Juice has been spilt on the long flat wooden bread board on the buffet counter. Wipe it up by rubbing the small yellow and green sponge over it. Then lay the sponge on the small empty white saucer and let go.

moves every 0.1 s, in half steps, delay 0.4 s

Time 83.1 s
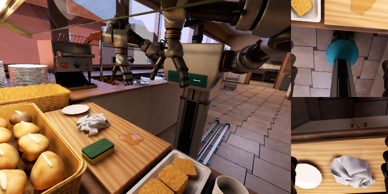C517 R460538447500600500575500434126t500425645i523574647m500574647r477574647e442451523 L518522384500600500424500566126t500576645i523426647m500426647r477426647e590477345

hold
B499500504
B497500513
B495500525
B492500537
B490500549
B488501558
B486502565
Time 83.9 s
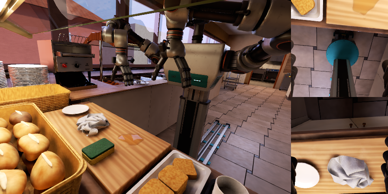C517 R462538443500600500578500437126t500425645i523574647m500574647r477574647e441451518 L523522383500600500422500563126t500576645i523426647m500426647r477426647e597477347

B485503571
B485503574
B484504575
B485506573
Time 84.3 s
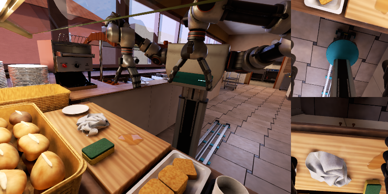C517 R475538427500600500588500452126t500425645i523574647m500574647r477574647e442451497 L545522378500600500412500548126t500576645i523426647m500426647r477426647e624477355

B486506569
B488505564
B490505557
B492505547
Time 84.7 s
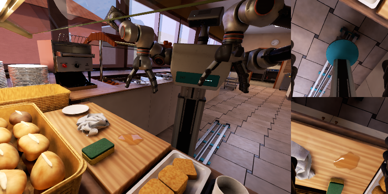C517 R498538409500600500596500473126t500425645i523574647m500574647r477574647e449451469 L577522377500600500404500527126t500576645i523426647m500426647r477426647e659477372

B494504536
B496503524
B498502511
hold
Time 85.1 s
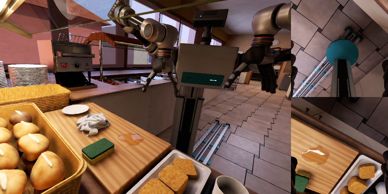C517 R519538398500600500600500490126t500425645i523574647m500574647r477574647e459451449 L602522380500600500400500510126t500576645i523426647m500426647r477426647e683477390

hold
hold
hold
hold
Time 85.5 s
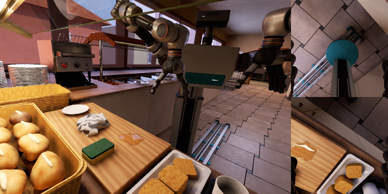C517 R524538395500600500600500495126t500425645i523574647m500574647r477574647e463451444 L609522382500600500400500505126t500576645i523426647m500426647r477426647e689477396

L502502499
R500510500e500510500 L500510500e500510500
R498524501e500522500 L498522501e500522500
R498536501e500534500 L498534501e500534500
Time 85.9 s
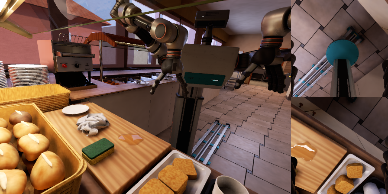C517 R524538395500600500600500495126t500425645i523574647m500574647r477574647e463451444 L608522381500600500400500505126t500576645i523426647m500426647r477426647e689477395

R499544498e499540498 L500544500e500542500
R502550499e501544496 L502552499e502546499
R502546499e501542497 L502546499e500544500
R500542500e500542500 L500542500e500542500
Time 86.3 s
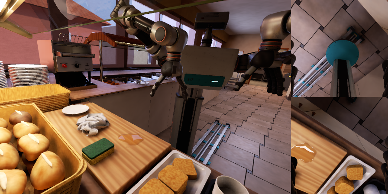C517 R524543395500600500600500495126t500425645i523574647m500574647r477574647e463456444 L608527382500600500400500505126t500576645i523426647m500426647r477426647e689481395

R498540501e500540500 L500540500e500540500
R500536500e500538500 L500536500e500538500
R500536500e500538500 L500536500e500538500
R500538500e500538500 L500538500e500538500
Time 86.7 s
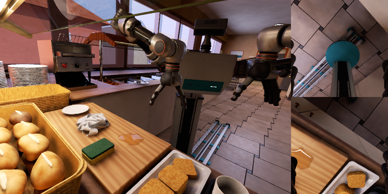C517 R524553395500600500600500495126t500425645i523574647m500574647r477574647e463465443 L608537382500600500400500505126t500576645i523426647m500426647r477426647e689491395

R500538500e500538500 L500538500e500536500
R500536500e500538500 L500536500e500536500
R500534500e501536502 L500536500e500536500
R500536500e501538502 L500538500e500538500
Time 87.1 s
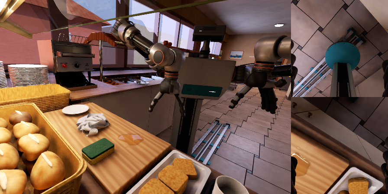C517 R524562395500600500600500495126t500425645i523574647m500574647r477574647e463474443 L608546382500600500400500505126t500576645i523426647m500426647r477426647e689500395

R500534500e501538502 L500532500e498538501
R500524500e499532504 L500522500e498530501
Re501518502
hold
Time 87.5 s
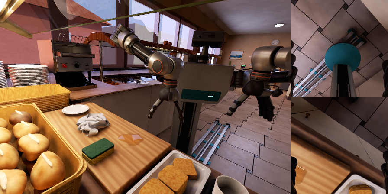C517 R524570395500600500600500495126t500425645i523574647m500574647r477574647e463482443 L608554382500600500400500505126t500576645i523426647m500426647r477426647e689508395

hold
hold
hold
R484502488500504500500t500502500i500498500m500498500r500498500 L499502498
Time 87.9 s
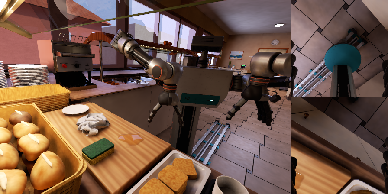C517 R524573395500600500600500495126t500425645i523574647m500574647r477574647e463486444 L608556382500600500400500505126t500576645i523426647m500426647r477426647e689512395

R467500477500510500500t500508500i500492500m500492500r500492500
R448498462500516500500t500512500i500488500m500488500r500488500
R432498450500520500500t500511500i500489500m500489500r500489500
R423498443500522500500t500509499i500490499m500489499r500489499
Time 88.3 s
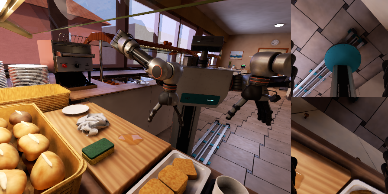C517 R523573394500600500600500493126t500425645i523573647m500573647r477573647e462487444 L608557381500600500400500505126t500576645i523426647m500426647r477426647e689512395

R419498442500522500500t500507499i500489499m500489499r500489499e486520502
R419498442499524503500t500506500i500496500m500496500r500496500e491520497
R420498439499524503500t500506500i500495500m500495500r500495500
R420498439498524501500t500504500i500499500m500499500r500499500
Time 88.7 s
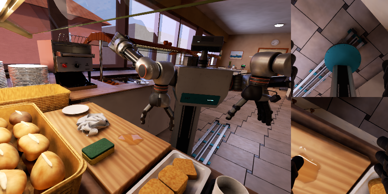C517 R509572384501600500598499479105t500437646i523560647m500560647r477560647e459490446 L608557381500600500400500505126t500576645i523426647m500426647r477426647e689512395

R420498439498524501500t500505501i500493500m500493500r500493500
R418498440499524503500t500499500i500498500m500498500r500498500
R421496441499524503500t500503499m500499500r500499500
R423498443499522503500t500512499i500494500m500495500r500495500
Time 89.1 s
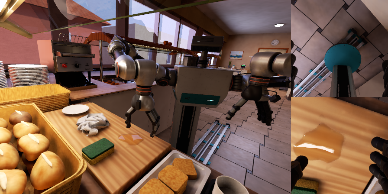C517 R491572371501600500592499462092t500443645i523553647m500553647r477553647e458494444 L608557381500600500400500505126t500576645i523426647m500426647r477426647e689512395

R429498447499520503500t500502499i500501500m500501500r500501500e510524465
R445498459498516501500t500501500e509520470
R464500472498512501500t500497500e510512478
R483500485
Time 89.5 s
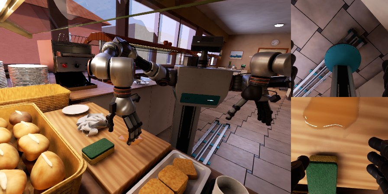C517 R473571358500600500584500446085t500447645i523550647m500550647r477550647e460497438 L608557381500600500400500505126t500576645i523426647m500426647r477426647e689512395

hold
hold
hold
R485506500
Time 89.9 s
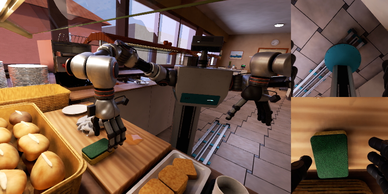C517 R464571351501600500579500438085t500448645i523551647m500550647r477550647e462500434 L608557381500600500400500505126t500576645i523426647m500426647r477426647e689512395

R470514499
R472532498
R483548499503500501500
R492546501
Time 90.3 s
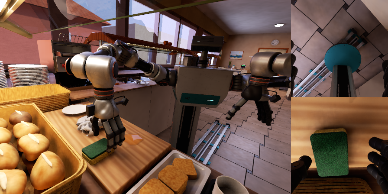C517 R463571351500600500579500439085t500448645i523551647m500551647r477551647e462500434 L608557381500600500400500505126t500576645i523426647m500426647r477426647e689512395

R498534501
R501518502
hold
hold
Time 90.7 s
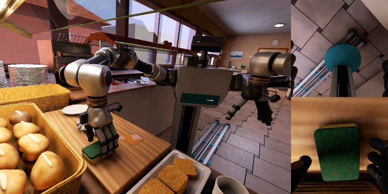C517 R459580351500600501579501439085t500448645i523551647m500551647r477551647e461505432 L608557381500600500400500505126t500576645i523426647m500426647r477426647e689512395

Rt500505500i500497500m500497500r500497500
Rt500510500i500492500m500492500r500492500
Rt500513500i500488500m500488500r500488500
Rt500510500i500488500m500488500r500488500
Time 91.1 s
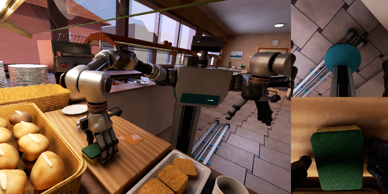C517 R459582351500600501579501439085t500448645i523551647m500551647r477551647e461505432 L608557381500600500400500505126t500576645i523426647m500426647r477426647e689512395

Ri500488500m500488500r500488500
Rt500504500i500488500m500488500r500488500
Rt500507500i500489500m500489500r500489500
Rt500511500i500495500m500495500r500495500
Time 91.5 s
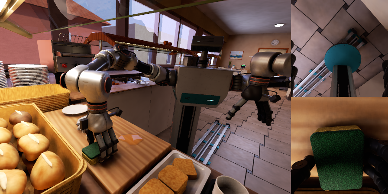C517 R459582351500600501579501439065t500458645i523541647m500541647r477541647e461505432 L608557381500600500400500505126t500576645i523426647m500426647r477426647e689512395

Rt500500499i500495500m500495500r500495500
Rt500507499i500496499m500496499r500496499
Rt500521495i500488497m500488497r500488497
Rt500535489i500482495m500481495r500482495
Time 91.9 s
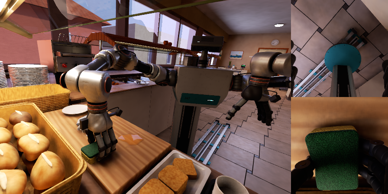C517 R459582351500600501579501439054t500460645i523531647m500531647r477531647e461505432 L608557381500600500400500505126t500576645i523426647m500426647r477426647e689512395

Rt500537488i500480495m500480495r500481495
Rt500531488i500482495m500482495r500482495
Rt500520493i500486497m500486497r500486497
Rt500512497i500490498m500489498r500490498
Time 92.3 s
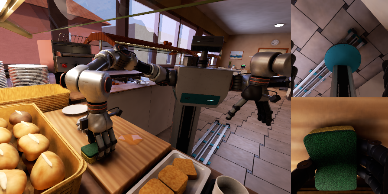C517 R459582351500600501579501439033t500473643i523524645m500523645r477523645e461505432 L608557381500600500400500505126t500576645i523426647m500426647r477426647e689512395

Rt500505500i500494500m500492500r500494500
R502498499t500500501i500497500m500495500r500497500
R509486503t500500501i500497500m500496500r500497500
R522474510t500501500m500496499r500497500
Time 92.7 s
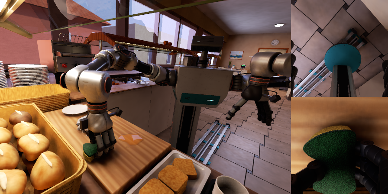C517 R459582351500600501579501439021t500480641i523518645m500519645r477518645e461505432 L608557381500600500400500505126t500576645i523426647m500426647r477426647e689512395

R542470520500498500500t500503500i500497500m500497499
R562472529499496498500t500504499r500497499e491476526
R575480533499496498500t500504499i500497499r500497499e491478526
R582492535500496500500i500497499m500497499
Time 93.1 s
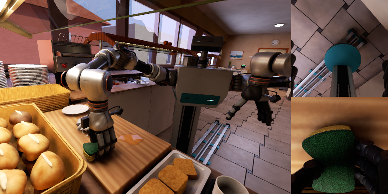C517 R461579352500600501579501439032t500471645i523520646m500520647r477520647e461503433 L608557381500600500400500505126t500576645i523426647m500426647r477426647e689512395

R585502536
R583510537499498498500t500506499
R568520531499496498500
R553530523
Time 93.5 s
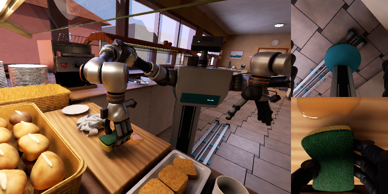C517 R479575360499600500581500441037t500467645i523522647m500521647r477521647e460497438 L608557381500600500400500505126t500576645i523426647m500426647r477426647e689512395

R534530514t500506499e501508491
R519524509
R508514504
hold
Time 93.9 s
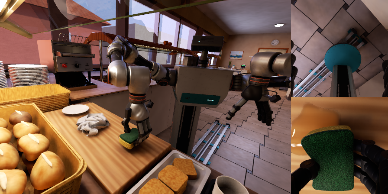C517 R493579366499600499582500443038t500466645i523522647m500522647r477521647e461494439 L608557382500600500400500505126t500576645i523426647m500426647r477426647e689512395

hold
R500502500
R499502503 L500500500
R483502512
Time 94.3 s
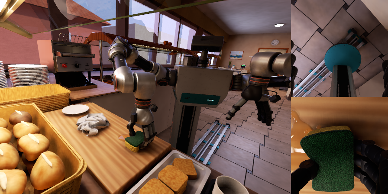C517 R495582367500600499582500443039t500465645i523522647m500522647r477521647e461495438 L608557381500600500400500505126t500576645i523426647m500426647r477426647e689512395

R465502524
R452502534502498499500
R443504539
R440504542
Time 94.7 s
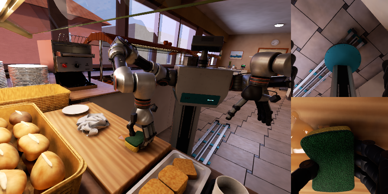C517 R493582369500600499582500443039t500465645i523522647m500522647r477521647e460495439 L609557381500600500400500505126t500576645i523426647m500426647r477426647e689512395

R442502542
R440502542
R448504540
R491504518
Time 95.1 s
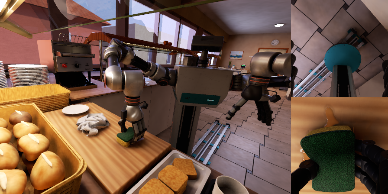C517 R482583376501600500582499443039t500465645i523522647m500522647r477521647e453498449 L608557382500600500400500505126t500576645i523426647m500426647r477426647e689512395

R536504495
R562504483
R572502477r500497500
R574502476
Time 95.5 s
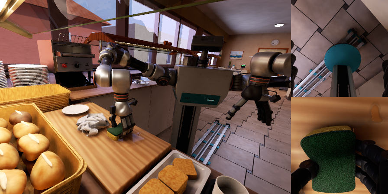C517 R475583383501600500582499443039t500465645i523522647m500522647r477521647e447501459 L608557382500600500400500505126t500576645i523426647m500426647r477426647e689512395

R571502478
R565502481
R553504489
R509504510
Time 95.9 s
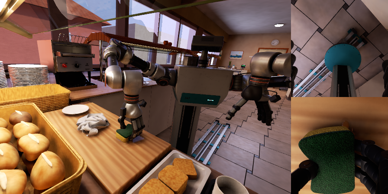C517 R487583379500600501582501443039t500465645i523521647m500522647r477521647e454495449 L608557382500600500400500505126t500576645i523426647m500426647r477426647e689512395

R465502530
R444504541
R440504542
R440504542
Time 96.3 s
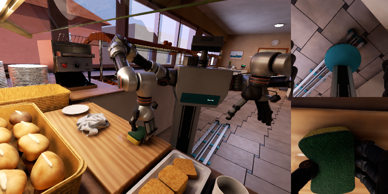C517 R495583379500600500582500443039t500465645i523522647m500522647r477521648e458493445 L609557381500600500400500505126t500576645i523426647m500426647r477426647e689512395

R442504542
R450504535
R460504527
R476504516
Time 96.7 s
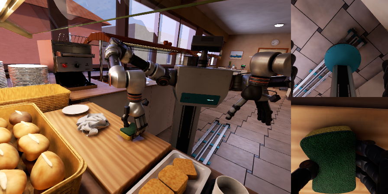C517 R484583387501600500582499443038t500466645i523522647m500522647r477522648e450497458 L608557382500600500400500505126t500576645i523426647m500426647r477426647e689512395

hold
hold
hold
R496482501
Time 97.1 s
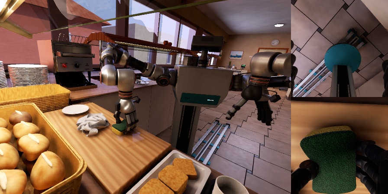C517 R475583393501600500582499443038t500466645i523522647m500522647r477522648e445501467 L608557382500600500400500505126t500576645i523426647m500426647r477426647e689512395

R491458505
R478436511
R463424522
R440436536
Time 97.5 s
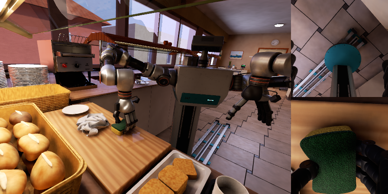C517 R474580393500600500582500443039t500466645i523522647m500522647r477522648e445501467 L608557381500600500400500505126t500576645i523426647m500426647r477426647e689512395

R422460546e474554563
R423484543
R436498535e480570538
R445500532
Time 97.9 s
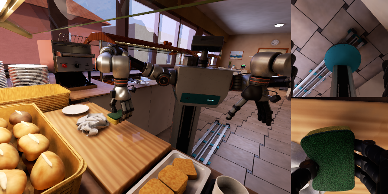C517 R466567398500600500582499443039t500465645i523522647m500522647r477522648e442503478 L609557381500600500400500505126t500576645i523426647m500426647r477426647e689512395

R445500532e493542530
R444500535e504480541
R441498538
R432498543
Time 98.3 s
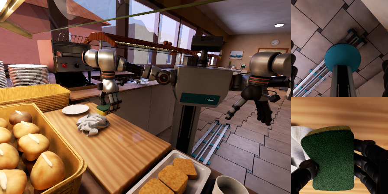C517 R452565406501600500582499443039t500465645i523522647m500522647r477522648e437520487 L608557381500600500400500505126t500576645i523426647m500426647r477426647e689512395

R417500549
R408500554
R406500555
R408502554501500502500
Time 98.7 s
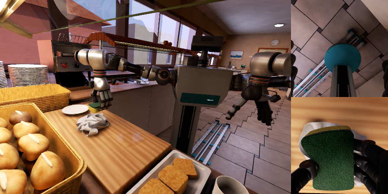C517 R436565415501600500582500443039t500465645i523522647m500522647r477522648e439513497 L609557382500600500400500505126t500576645i523426647m500426647r477426647e689512395

R408504554
R411512551
R417526549
R431532541
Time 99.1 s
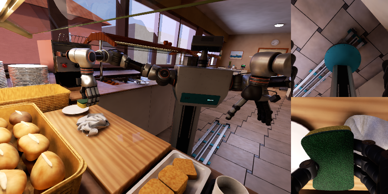C517 R418566426501600500582499443039t500465645i523522647m500522647r477522648e442507505 L608557382500600500400500505126t500576645i523426647m500426647r477426647e689512395

R452532528
R474522517
hold
R500500500
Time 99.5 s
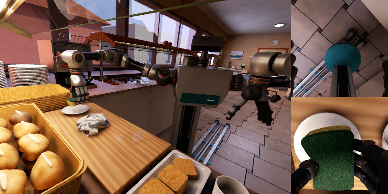C517 R399570437501600500582499443039t500465645i523522647m500522647r477522648e442508508 L608557382500600500400500505126t500576645i523426647m500426647r477426647e689512395

hold
hold
R502518493
R503532489e494518494
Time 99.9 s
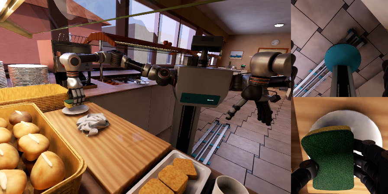C517 R396573439500600500582500443039t500465645i523522647m500522647r477522648e442509508 L608557382500600500400500505126t500576645i523426647m500426647r477426647e689512395

R502534487
R501526489
R501514496
hold
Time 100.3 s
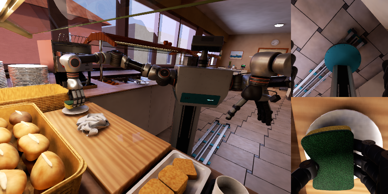C517 R396577438500600500582500443039t500465645i523522647m500522647r477522648e441511507 L608557382500600500400500505126t500576645i523426647m500426647r477426647e689512395

hold
hold
Ri500497500m500497500
Rt500502500i500503500m500503500r500503500
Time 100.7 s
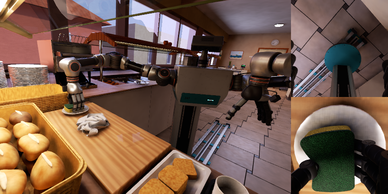C517 R397580436500600500582500443039t500465645i523522647m500522647r477522648e441512506 L608557382500600500400500505126t500576645i523426647m500426647r477426647e689512395

Rt500493500i500515500m500515500r500515500
Rt500488499i500522499m500522499r500523499
Rt500488499i500521499m500520499r500521498
Rt500490499i500515499m500514499r500515498
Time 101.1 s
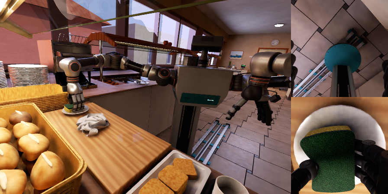C517 R397580436500600500582500443040t500465645i523523648m500523648r477522648e441512506 L608557382500600500400500505126t500576645i523426647m500426647r477426647e689512395

Rt500495500i500506499m500506499r500506499
Rt500499500i500501500m500501500
R500498500t500498500i500502500m500502500r500503500
R500480500
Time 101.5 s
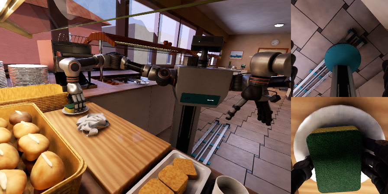C517 R397580436500600500582500443074t500453645i523545647m500545647r477545647e440512506 L608557381500600500400500505126t500576645i523426647m500426647r477426647e689512395

R502460499
R507438502t500493500i500507500m500507500r500506500
R514426506t500488500i500512500m500512500r500511500
R538432515t500484500i500516500m500517500r500516500
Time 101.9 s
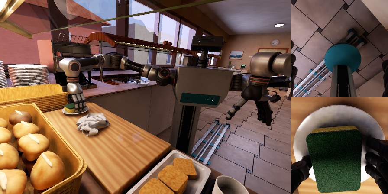C517 R396578436500600500582500443079t500451645i523548647m500548647r477548646e441512506 L608557381500600500400500505126t500576645i523426647m500426647r477426647e689512395

R562448524t500481500i500516500m500518500r500517500e523466547
R577464530t500484500i500515500m500511501r500515500e528470556
R583476530m500509500r500510500e530472555
R581484529t500494500e531474551
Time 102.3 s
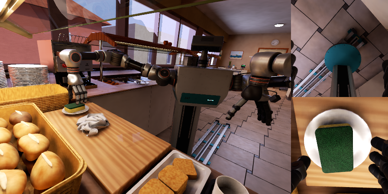C517 R403563438499600500582501443105t500439645i523562647m500561647r477561647e443506509 L608557381500600500400500505126t500576645i523426647m500426647r477426647e689512395

R572486528i500501500m500503499e527482546
R555490522
R538494515
R519498507
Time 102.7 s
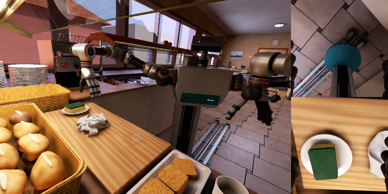C517 R418558444499600500582501443126t500426645i523574647m500573647r477574646e450499521 L608557382500600500400500505126t500576645i523426647m500426647r477426647e689512395

R506500500
hold
hold
hold
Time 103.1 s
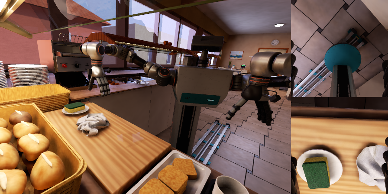C517 R427556448499600500582501443126t500424645i523574647m500574646r477574647e453497527 L608557382500600500400500505126t500576645i523426647m500426647r477426647e689512395

hold
hold
hold
hold
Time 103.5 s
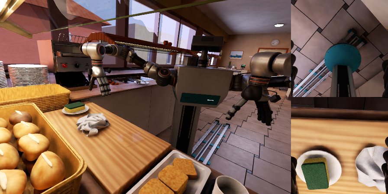C517 R427556448500600500582500443126t500424645i523574647m500574646r477574647e453497527 L608557382500600500400500505126t500576645i523426647m500426647r477426647e689512395

hold
hold
hold
hold
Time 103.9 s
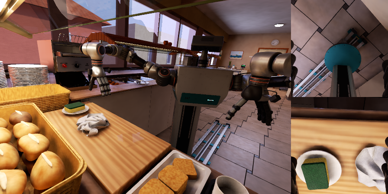C517 R427556448500600500582500443126t500424645i523574647m500574646r477574647e453497527 L608557381500600500400500505126t500576645i523426647m500426647r477426647e689512395

hold
hold
hold
hold
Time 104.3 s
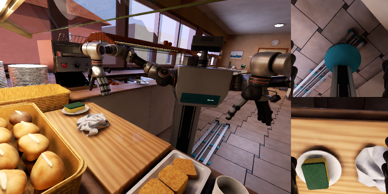C517 R427556448500600500582500443126t500424645i523574647m500574646r477574647e453497527 L608557382500600500400500505126t500576645i523426647m500426647r477426647e689512395

hold
hold
hold
hold
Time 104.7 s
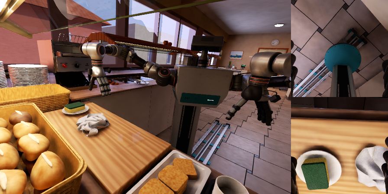C517 R427556448500600500582500443126t500424645i523574647m500574646r477574647e453497527 L608557382500600500400500505126t500576645i523426647m500426647r477426647e689512395

done
